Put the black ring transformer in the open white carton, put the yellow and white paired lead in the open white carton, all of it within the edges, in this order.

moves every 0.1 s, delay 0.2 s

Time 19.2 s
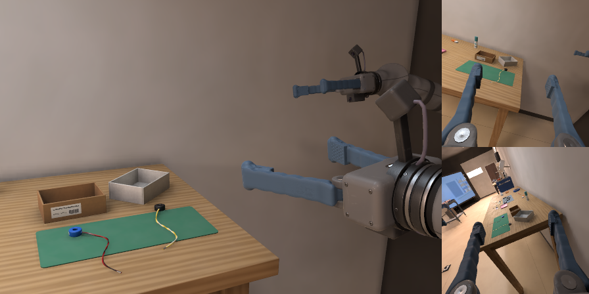C514 R555529514405507469471520593124e698544536 L522536375448507585585489552124e637544305

hold
R495502497501499499500
R488506492502498498500
R475511483505496495500
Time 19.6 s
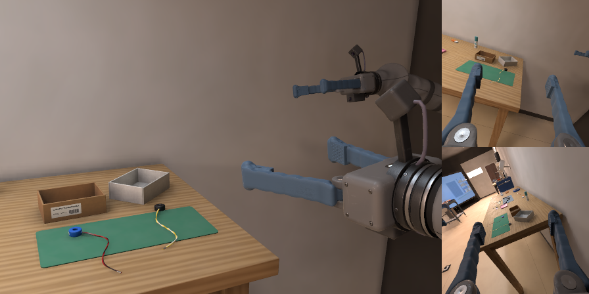C514 R555529514405507469471520593124e698544536 L522536375448507585585489552124e637544305

R462517474507494492500
R451522467509492490500
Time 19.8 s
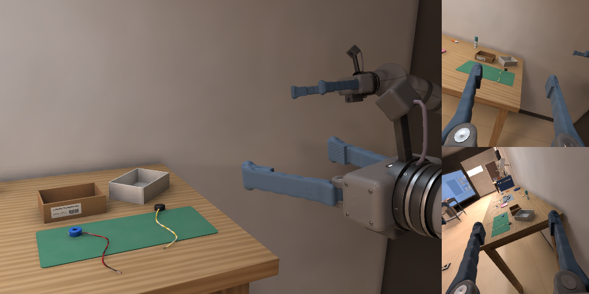C514 R553530512406508468470520593124e696544537 L522536375448507585585489552124e637544305

R445525463510491489500
R443526462511491488500
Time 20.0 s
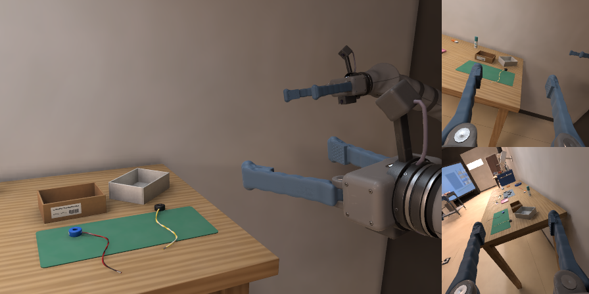C514 R546532508407514465467517593124e689547540 L522536375448507585585489552124e637544305

R443526461512491488497
R443526461512491488500
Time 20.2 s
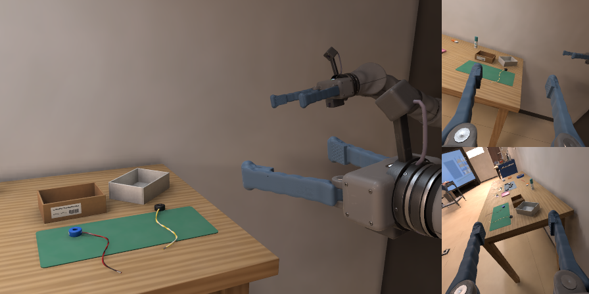C514 R538536502410521461464514592124e677550543 L522536376448507585585489552124e637544305

R443526460511490488485
R442527460511490488500
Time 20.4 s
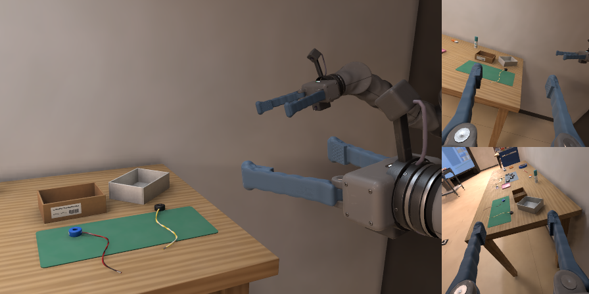C514 R528541496414529459460511591121e663552544 L522536376448507585585489552124e637544305

R442527460511490488482
R443526460512490488500
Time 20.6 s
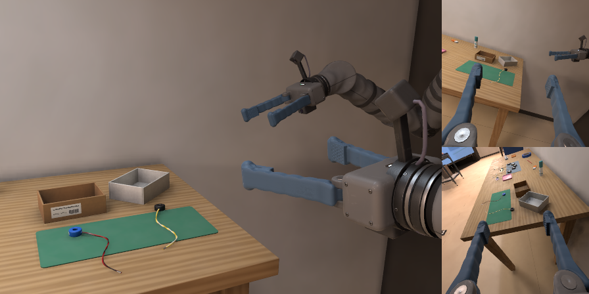C514 R519545489418537456456508589106e649553545 L522536376448507585585489552124e637544305

R443526461512490488481
R443526461512490488500
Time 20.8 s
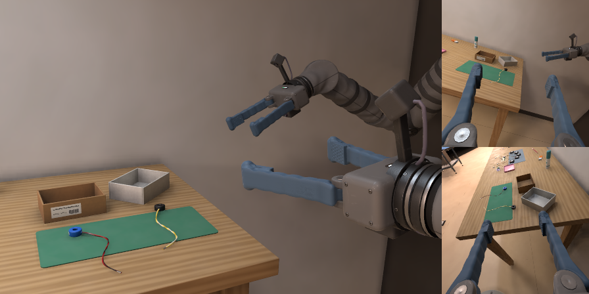C514 R510549483423544454452506587089e635552543 L522536376448507585585489552124e637544305

R443526461511491488481
R443526460511491488500
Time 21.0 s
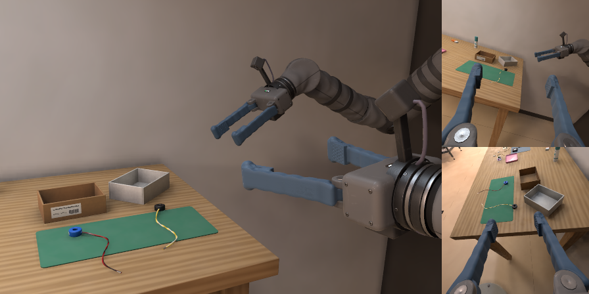C514 R501553477429552453447503585071e622550541 L522536376448507585585489552124e637544305

R444525461511491488491e427470457
R451522465510492490500
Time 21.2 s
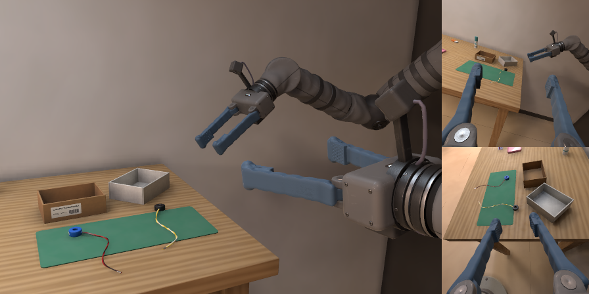C514 R492558471435559453443502582054e609546537 L522536376448507585585489552124e637544305

R461517472508493492500
R475511481505496495500
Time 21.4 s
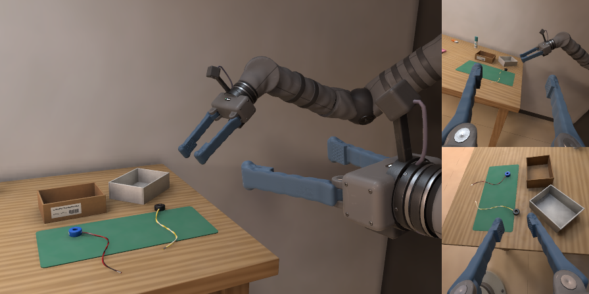C514 R482562465441566454439501579047e597541531 L522536376448507585585489552124e637544305

R486506490503498497500
hold
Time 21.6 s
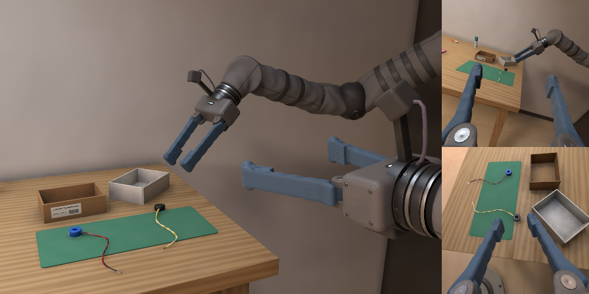C514 R476564460446571455436500577047e588537524 L522537375448507585585489552124e637544305

hold
hold
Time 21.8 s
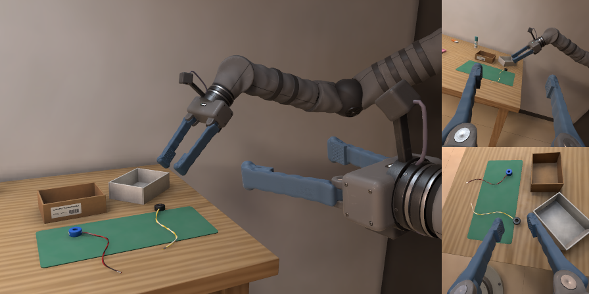C514 R474565459448572455435500576047e584534521 L522536375448507585585489552124e637544305

hold
R497507497
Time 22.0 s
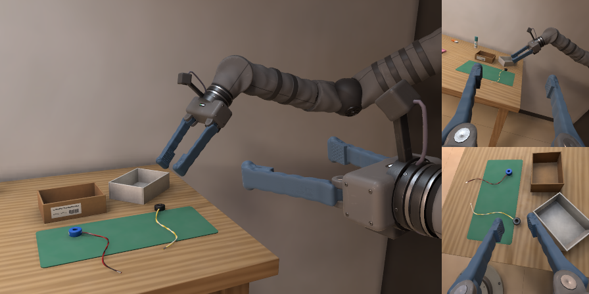C514 R474565459448573455435500576047e584534520 L522536375448507585585489552124e637544305

R494515494
R489528489
R485538486
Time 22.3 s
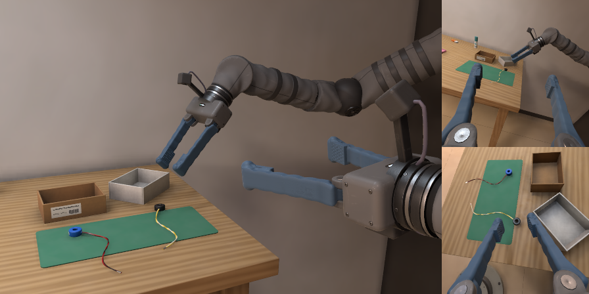C514 R474566458448573455435500576047e583534520 L522536375448507585585489552124e637544305

R484542486
R486539487
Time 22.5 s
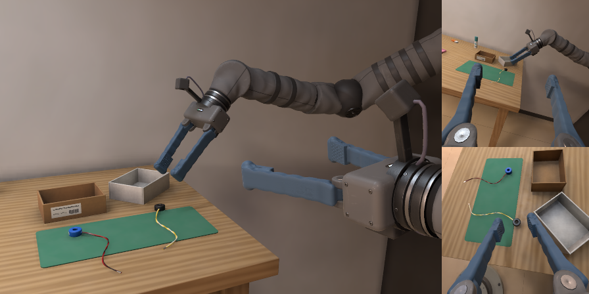C514 R472569457448573455435500576047e583535518 L522536375448507585585489552124e637544305

R491530491
R495520495
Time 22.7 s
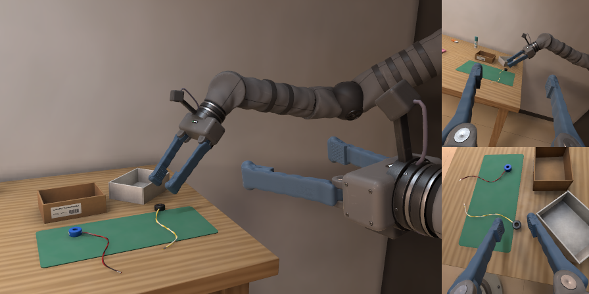C514 R470576455448573455435500576047e582536513 L522536375448507585585489552124e637544305

hold
hold
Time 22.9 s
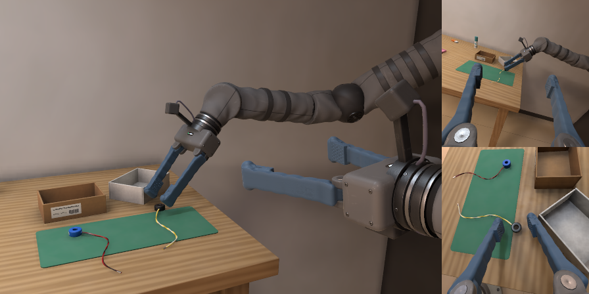C514 R468581453448573455435500576047e581537509 L522536375448507585585489552124e637544305

R499501500
R499501500500500500469
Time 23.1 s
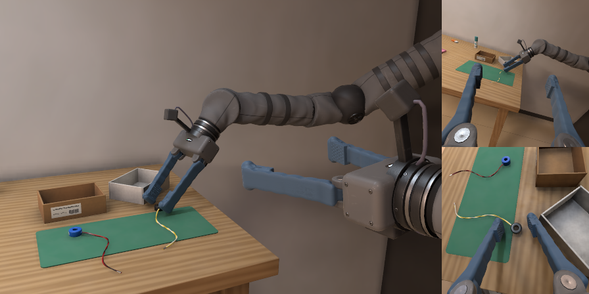C514 R467584452448573455435500576047e581537508 L522536375448507585585489552124e637544305

hold
R500500500
hold
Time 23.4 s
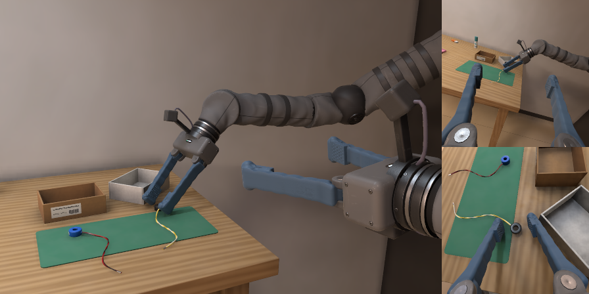C514 R467584452448573455435500576047e581537508 L522536375448507585585489552124e637544305

hold
hold
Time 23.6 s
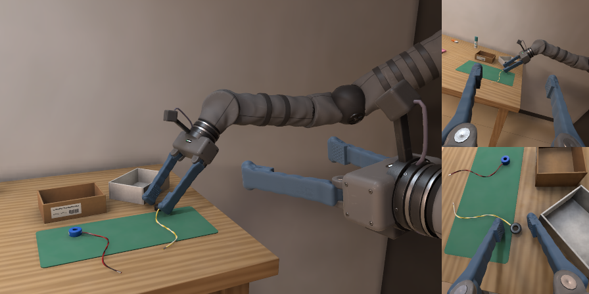C514 R467584452448573455435500576042e581537508 L522536375448507585585489552124e637544305

hold
hold
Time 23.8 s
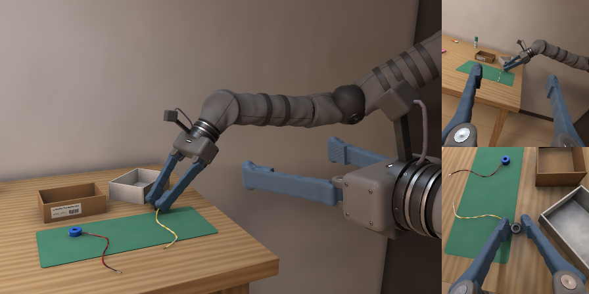C514 R467584452448573455435500576022e581537508 L522536375448507585585489552124e637544305

R499491502500503500500
R498480506500507500500
R496463512500512500500e499489518
R495453518500517500500e496478528
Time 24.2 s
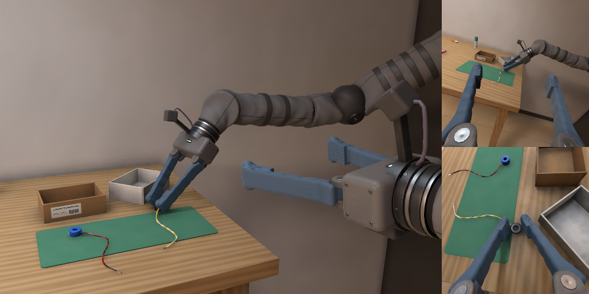C514 R467584452448573455435500576022e581537508 L522536375448507585585489552124e637544305

R493454524500521500500e494472532
R492464529500523501500e494470531
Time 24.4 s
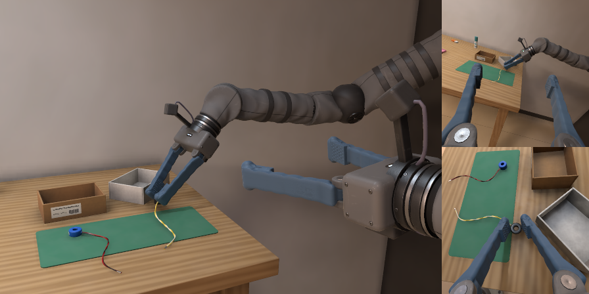C514 R467579454445573458440500580022e581536510 L522536375449507585585489552124e637544305

R491479534500524501500e496474526
R490489538500525501500e497477521
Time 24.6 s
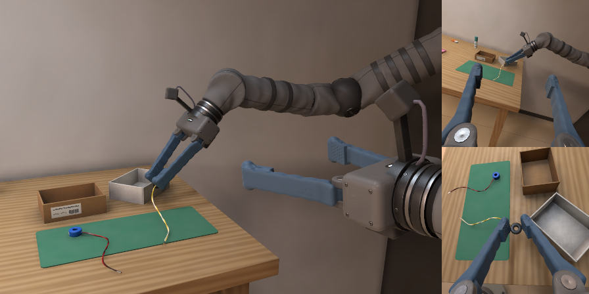C514 R466571457441572465449500586022e580532515 L522536375449507585585489552124e637544305

R490496540499526501500e496478517
R490499541500526501500e495477513
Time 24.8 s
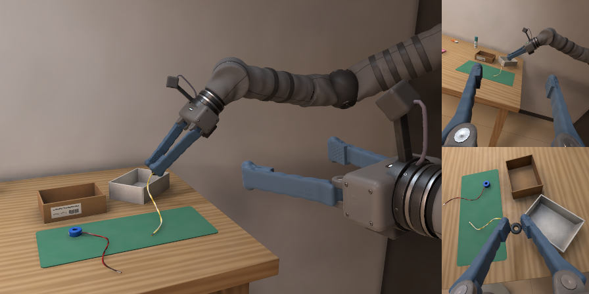C514 R464566462436572473461499592022e579528520 L522536375449507585585489552124e637544305

R489500542500526502500e493476510
R489500542500526502500e491475506
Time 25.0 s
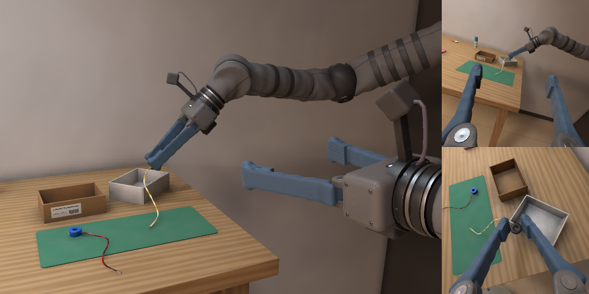C514 R463566469433572482474500597022e579524522 L522536375448507585585489552124e637544305

R489500541500527502500e488470503
R490501538500526501500e485466497
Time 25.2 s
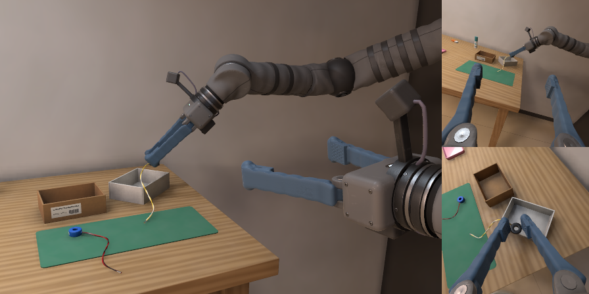C514 R461565475430571492488500599022e578521524 L522536375448507585585489552124e637544305

R490503528500526501500e480465486
R489505518500525500500e478470474
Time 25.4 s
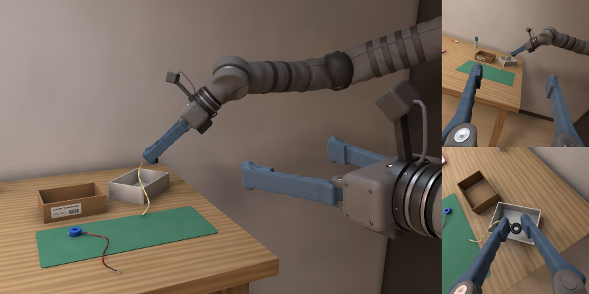C514 R459566482429570502502500600022e576516525 L522536375448507585585489552124e637544305

R490506507500522500500e479478468
R492505499501517500500e483486468
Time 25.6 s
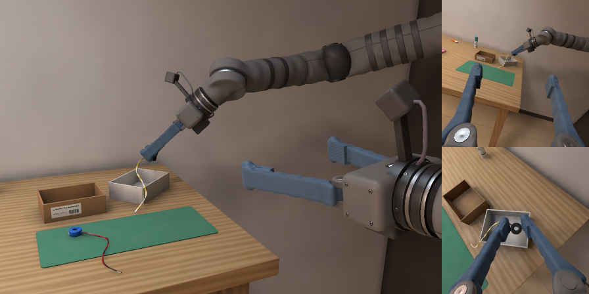C514 R457566487429570512516500599022e573511524 L522536375448507585585489552124e637544305

hold
hold
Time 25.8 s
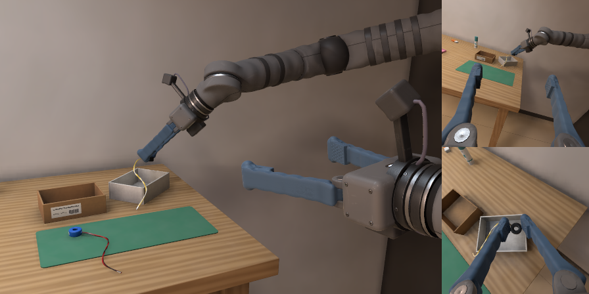C514 R456567489431570521529500596022e570507519 L522537375448507585585489552124e637544305

R499500499500502500500
hold
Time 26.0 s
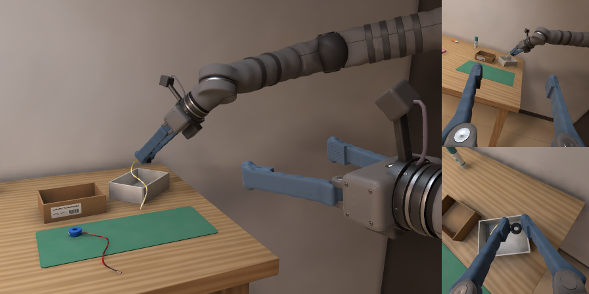C514 R455568488433570526536500593022e568505515 L522537375448507585585489552124e637544305

hold
hold
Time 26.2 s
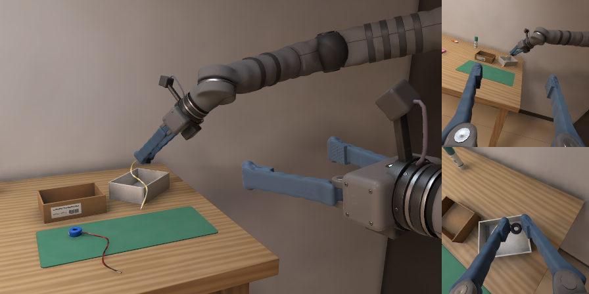C514 R455568488433569527538500593022e567505514 L522536376448507585585489552124e637544305

R498505496e498498494
R494510492e495497486
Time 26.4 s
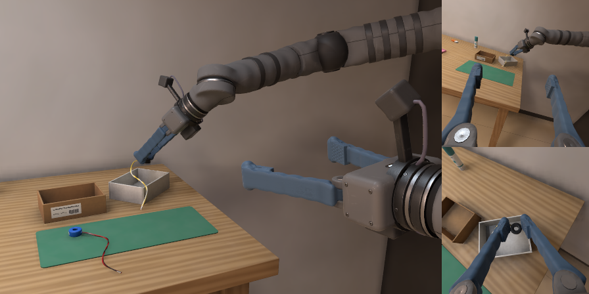C514 R454568488434570527538500593022e567505513 L522536375448507585585489552124e637544305

R489520487e491499472
R486528484e490503461
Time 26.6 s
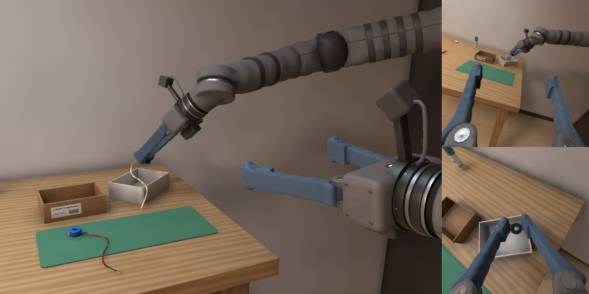C514 R454568488434570527538500593022e567505513 L522536375449507585585489552124e637544305

R487533485e492508458
R490532488e495510462
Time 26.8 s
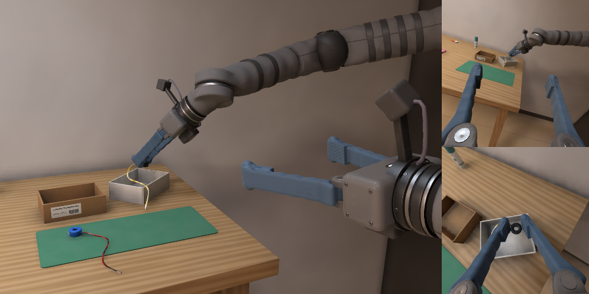C514 R453571486434570527538500593022e566504510 L522536375448507585585489552124e637544305

R494525493e498509472
R497517497500500500510e499506482
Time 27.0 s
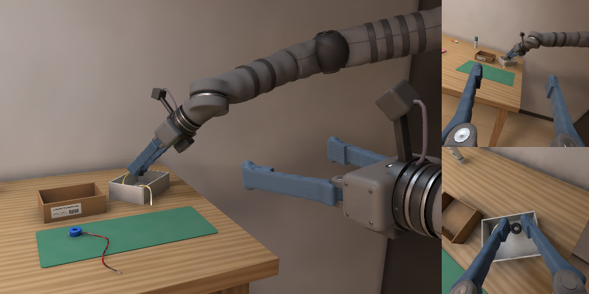C514 R451576483434570527538500593022e564505503 L522536375448507585585489552124e637544305

R499509499500500500508
R500505499
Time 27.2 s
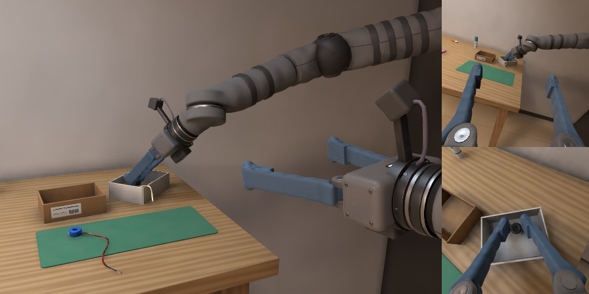C514 R449581482434570527538500593022e564507497 L522536375448507585585489552124e637544305

hold
hold
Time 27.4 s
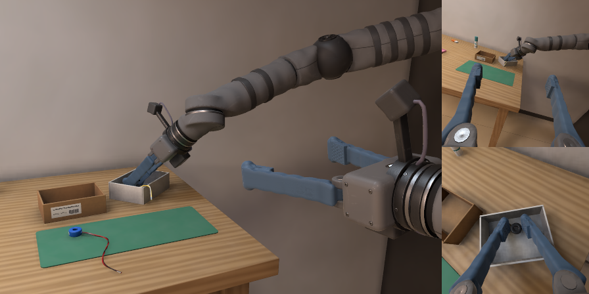C514 R449583482434570528538500592029e564508495 L522536375448507585585489552124e637544305

hold
hold
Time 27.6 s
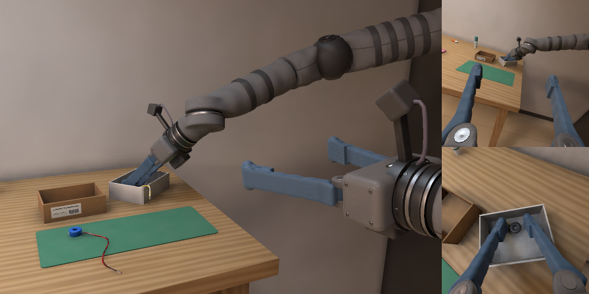C514 R449583482434570527538500593032e564508495 L522536375448507585585489552124e637544305

hold
hold
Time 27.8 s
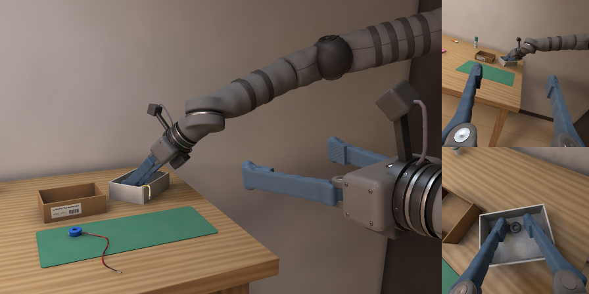C514 R449583482434570527538500593032e564508495 L522536375448507585585489552124e637544305

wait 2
R500492500
R500483500e496482506
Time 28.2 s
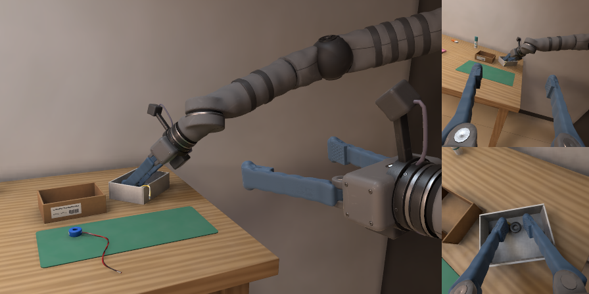C514 R449583482434570527538500593030e564508495 L522536375448507585585489552124e637544305

R502470497499502500500e495472509
R505463491499504499507
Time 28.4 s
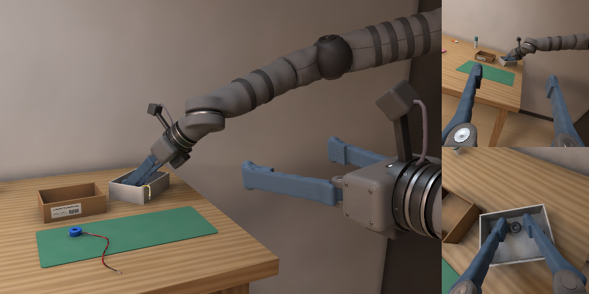C514 R449582482434570527538500593030e564508495 L522536375448507585585489552124e637544305

R514467477498508497500
R522476464498513496514
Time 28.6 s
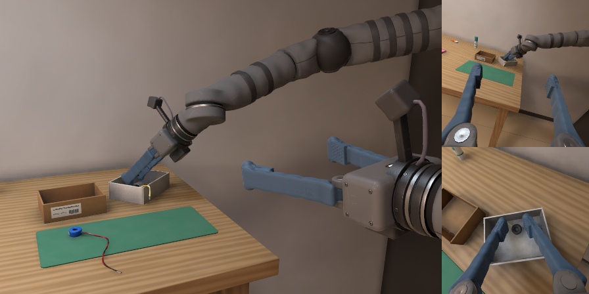C514 R449577481434570528539500592030e563504497 L522536375449507585585489552124e637544305

R528487452498516495500
R531493448498518495507
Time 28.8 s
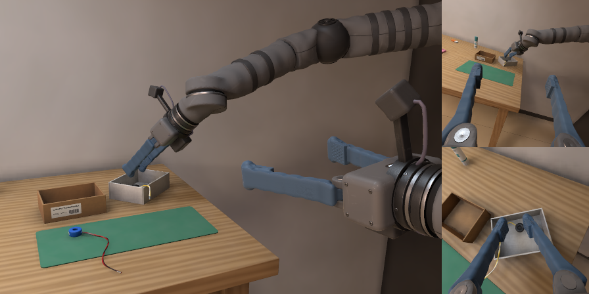C514 R451572478436571530543501590031e562499498 L522536376449507585585489552124e637544305

R527496454498516495500
R521498465498513496500
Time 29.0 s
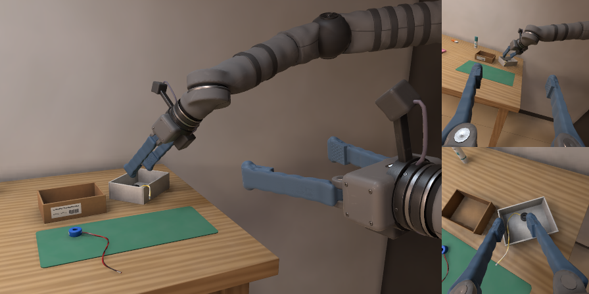C514 R456570470440573534550501586046e561496493 L522536375448507585585489552124e637544305

R513500479
hold
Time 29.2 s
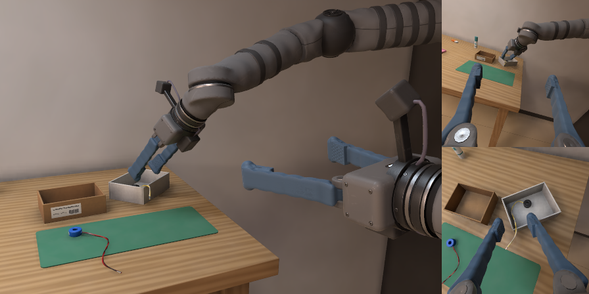C514 R460569463446575538558500582046e561495485 L522536375448507585585489552124e637544305

hold
R501500499
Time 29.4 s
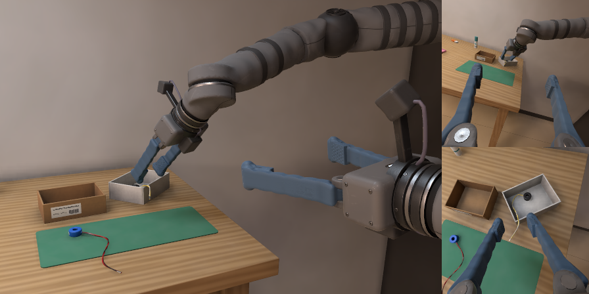C514 R462569459448576540561500579046e561495480 L522536375448507585585489552124e637544305

hold
hold
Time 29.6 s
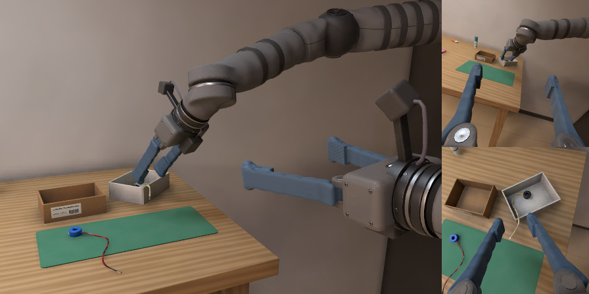C514 R463569459449576540562500579046e561495479 L522536375449507585585489552124e637544305

R499503500501501501489
R499508500502500503478
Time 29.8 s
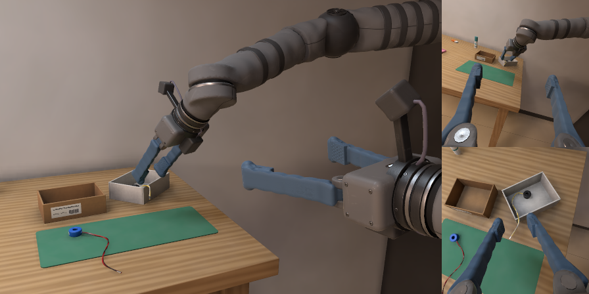C514 R463569459449576540562500579046e561495479 L522536375448507585585489552124e637544305

R499515499503500504500
R499520500504500505500
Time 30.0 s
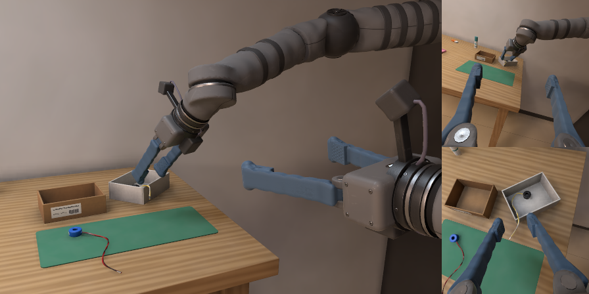C514 R463570459448575541562500578046e561495479 L522536375448507585585489552124e637544305

R499520500
R499517500
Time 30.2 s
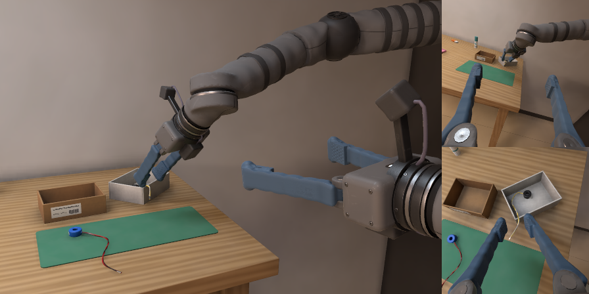C514 R462572459447573542562500578025e561496478 L522536375448507585585489552124e637544305

hold
hold
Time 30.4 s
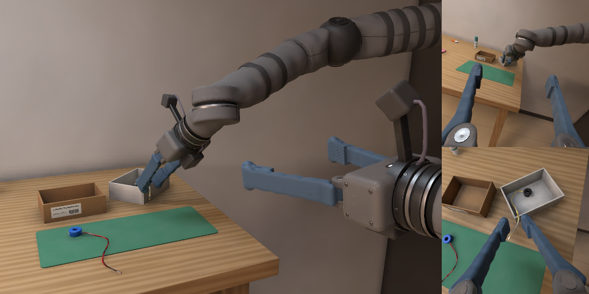C514 R462575459445572543562500578024e562499476 L522537375448507585585489552124e637544305

hold
R500500499500500500476
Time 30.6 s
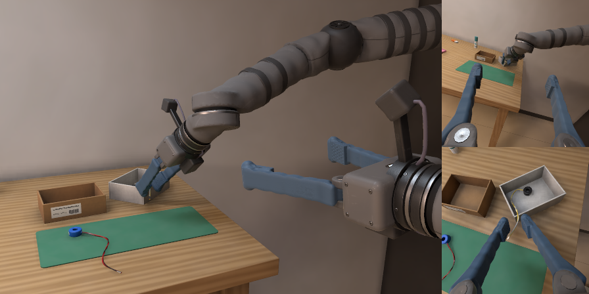C514 R462577459445571544562500578024e562501475 L522536375448507585585489552124e637544305

hold
hold
R500500500
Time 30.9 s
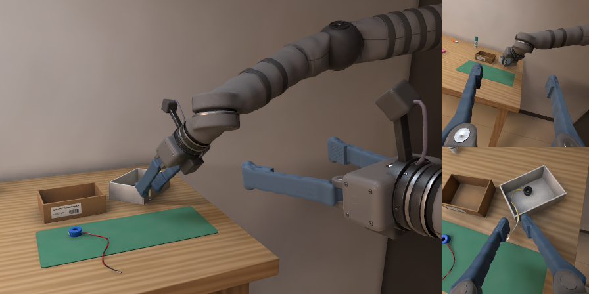C514 R462577459445571544562500578024e562501475 L522536375448507585585489552124e637544305

hold
hold
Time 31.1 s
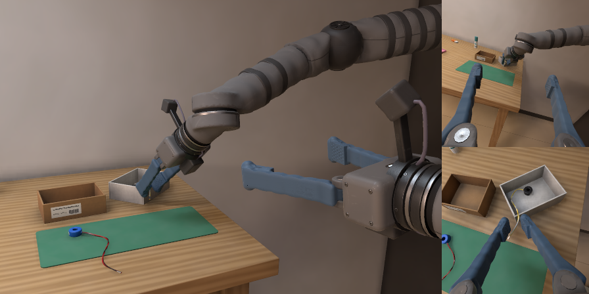C514 R462577459445571544562500578013e562501475 L522536375448507585585489552124e637544305

hold
hold
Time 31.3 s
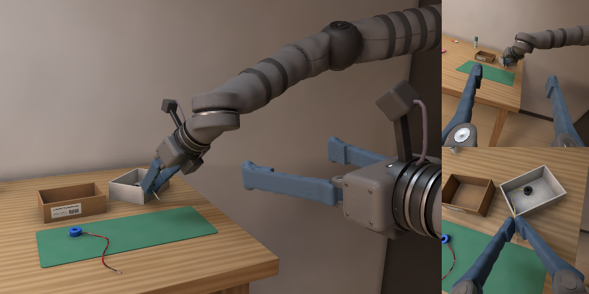C514 R462577459445571544562500578000e562501475 L522536375448507585585489552124e637544305

R498496503500498500500
R495492506500495500500
R492487514500490499500
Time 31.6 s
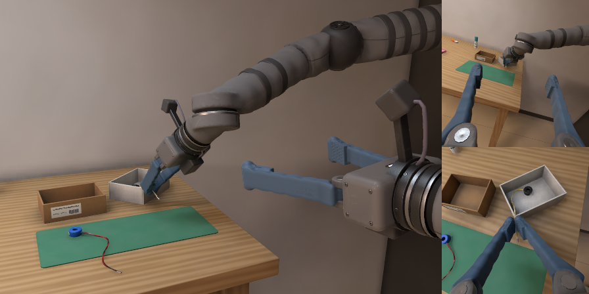C514 R462577459445571544562500578000e562501475 L522536375448507585585489552124e637544305

R489486523499485498500
R489490532498481497500
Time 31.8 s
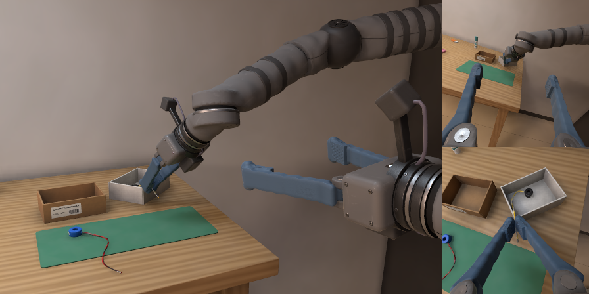C514 R461576460444571542560500580000e562500477 L522536375449507585585489552124e637544305

R489494539498479497500
R490498542498478496500
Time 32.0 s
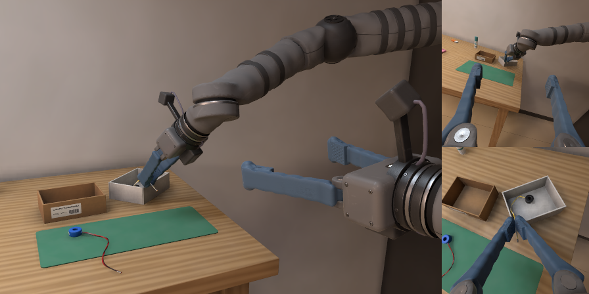C514 R460573463441572537553499585000e561498483 L522536375449507585585489552124e637544305

R491501541498478496500
R493508535498480497500
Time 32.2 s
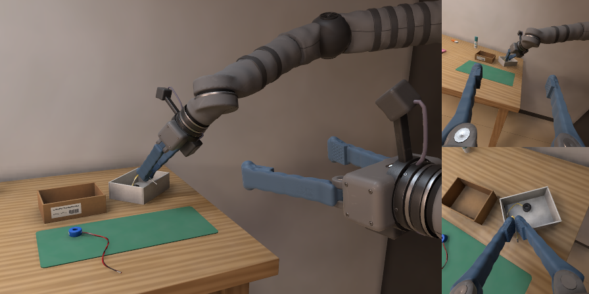C514 R458573470439573530543499590000e561496493 L522536375449507585585489552124e637544305

R495515527498483498500
R497523517498487499500
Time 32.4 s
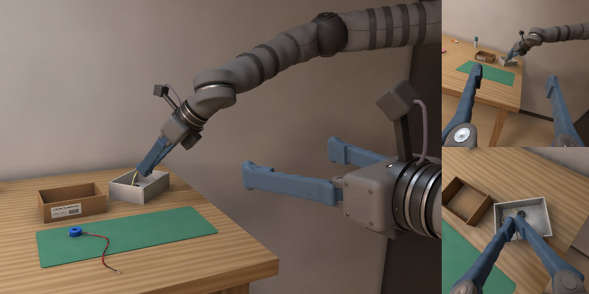C514 R456573476438575522532499595000e562495503 L522536375449507585585489552124e637544305

R497526509499490500500
R498524504
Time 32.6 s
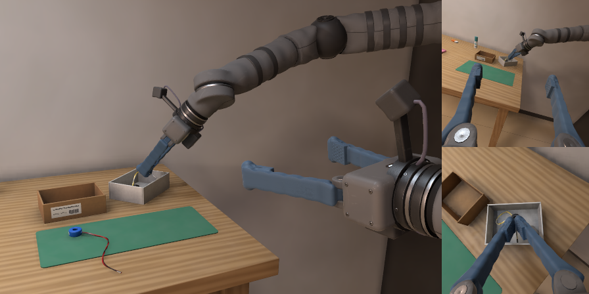C514 R455575480437576515523499597000e564496509 L522536375448507585585489552124e637544305

R497517501500496500500
R498510501
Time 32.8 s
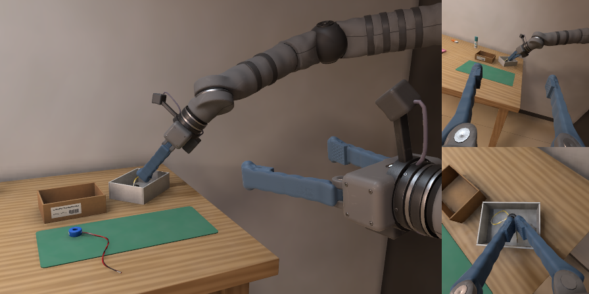C514 R455580482436576511518500598000e565499511 L522536375448507585585489552124e637544305

hold
hold
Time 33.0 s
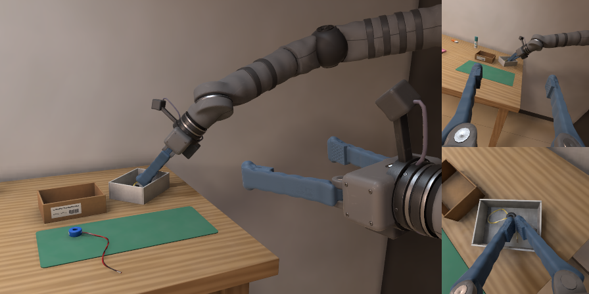C514 R455582482436576510516500599000e566502511 L522536375448507585585489552124e637544305

hold
hold
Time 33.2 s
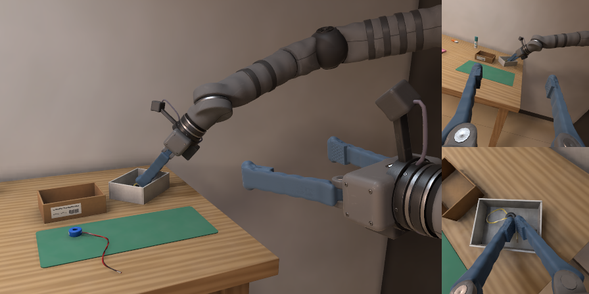C514 R454583482436576510515500599000e566503510 L522536375448507585585489552124e637544305

R500500500500500500518
hold
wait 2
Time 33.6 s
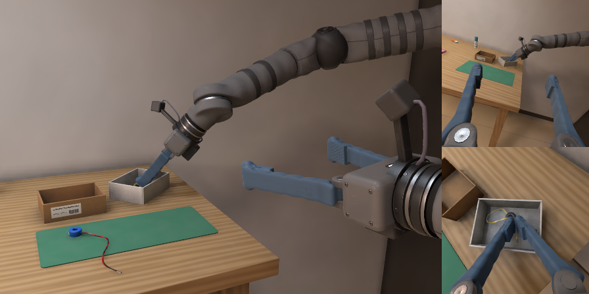C514 R454583482436576510515500599000e566503510 L522536375448507585585489552124e637544305

hold
hold
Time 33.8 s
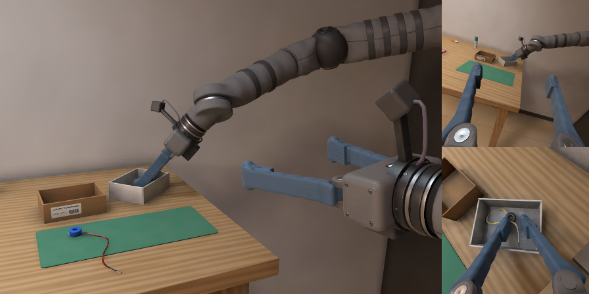C514 R454583482436576510515500599018e566503510 L522536375448507585585489552124e637544305

R500497500
R500493500
R500484500
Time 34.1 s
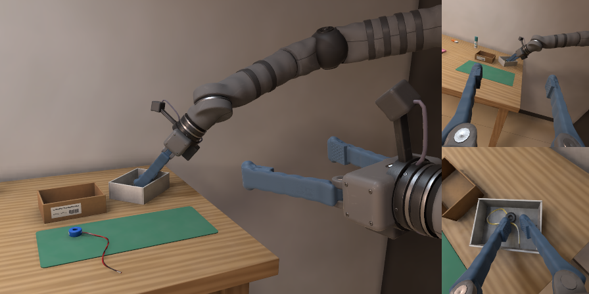C514 R454583482436576510515500599018e566503510 L522536375448507585585489552124e637544305

R500474500
R501464499500499501513
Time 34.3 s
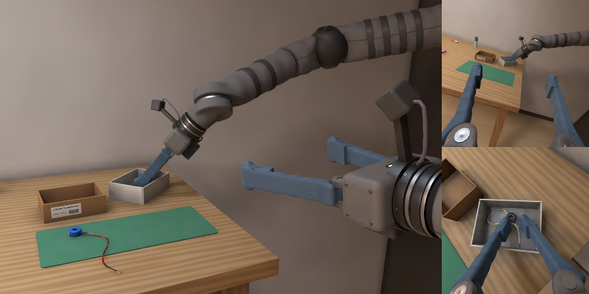C514 R454582482436576510515500599018e566502511 L522536375448507585585489552124e637544305

R504457497500496502500
R509451496500492503540e507465528
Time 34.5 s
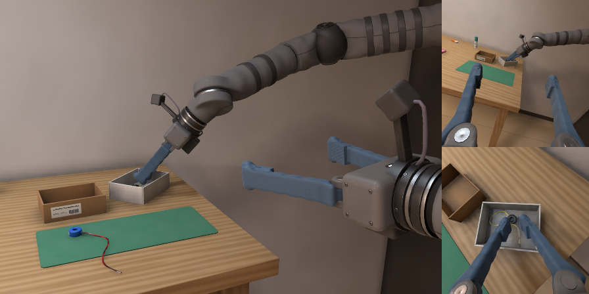C514 R454578482436576510515500599018e566500512 L522536375449507585585489552124e637544305

R514446493500488505540
R516449492500487505540
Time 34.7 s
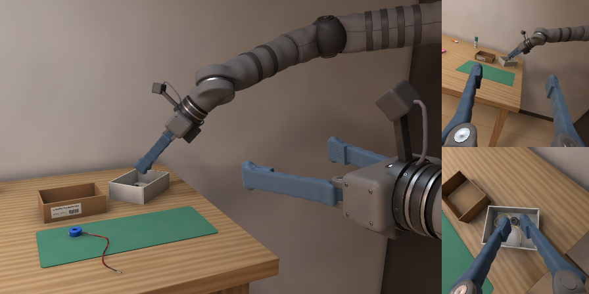C514 R455571482435575509513500599018e566496515 L522536375449507585585489552124e637544305

R514458493500488505540
R510471494500492503514
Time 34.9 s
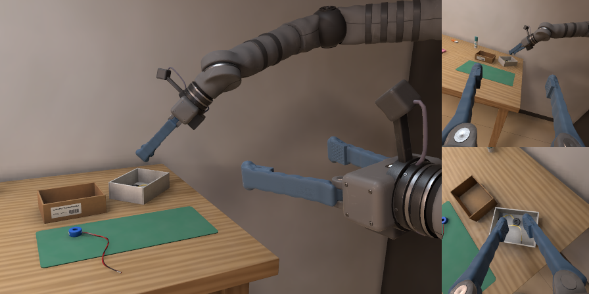C514 R457562481432573504507500600042e567490520 L522536375449507585585489552124e637544305

R505485497500495502500
R502493499
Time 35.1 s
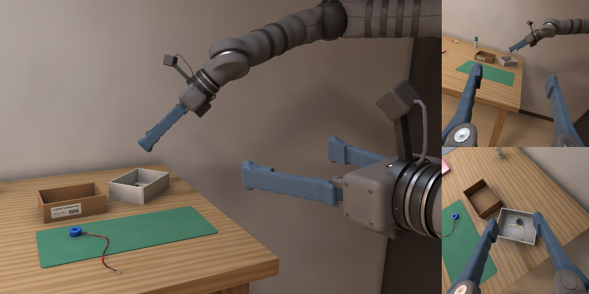C514 R460555479430571500500500600070e570485525 L522536375449507585585489552124e637544305

hold
hold
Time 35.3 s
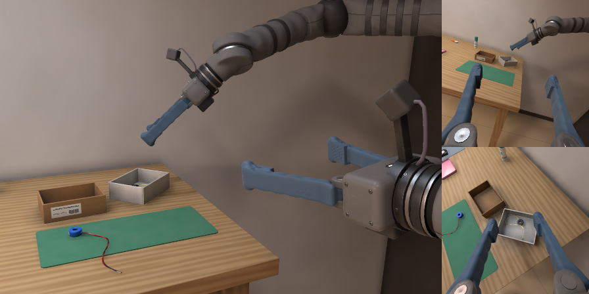C514 R460553479429571498498500600070e571483528 L522536375449507585585489552124e637544305

hold
hold
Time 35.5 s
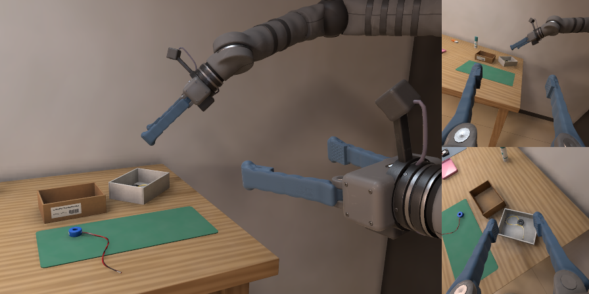C514 R460553479429571498497500600070e571483528 L522536375448507585585489552124e637544305

hold
hold
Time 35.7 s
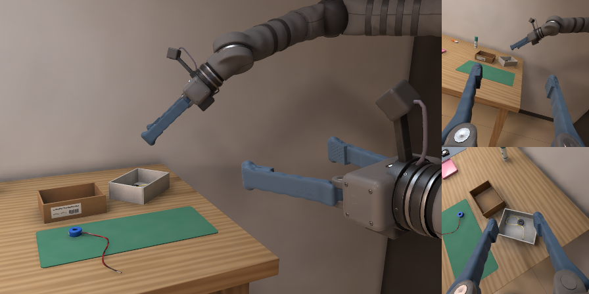C514 R460552479429571498497500600070e571483528 L522536375448507585585489552124e637544305

hold
hold
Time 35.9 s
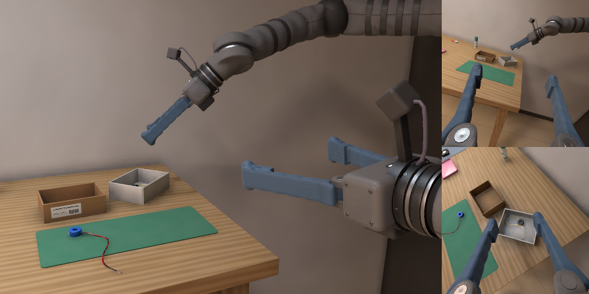C514 R460552479429571498497500600070e571483528 L522536375448507585585489552124e637544305

hold
hold
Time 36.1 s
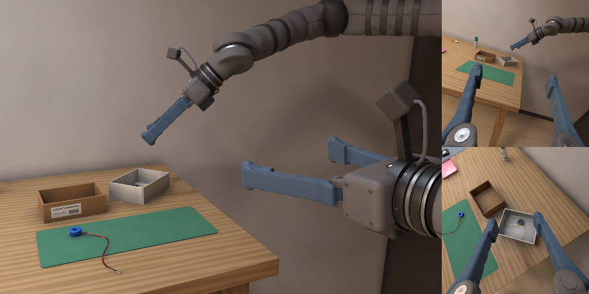C514 R460553479429571498497500600070e571483528 L522536375448507585585489552124e637544305

done
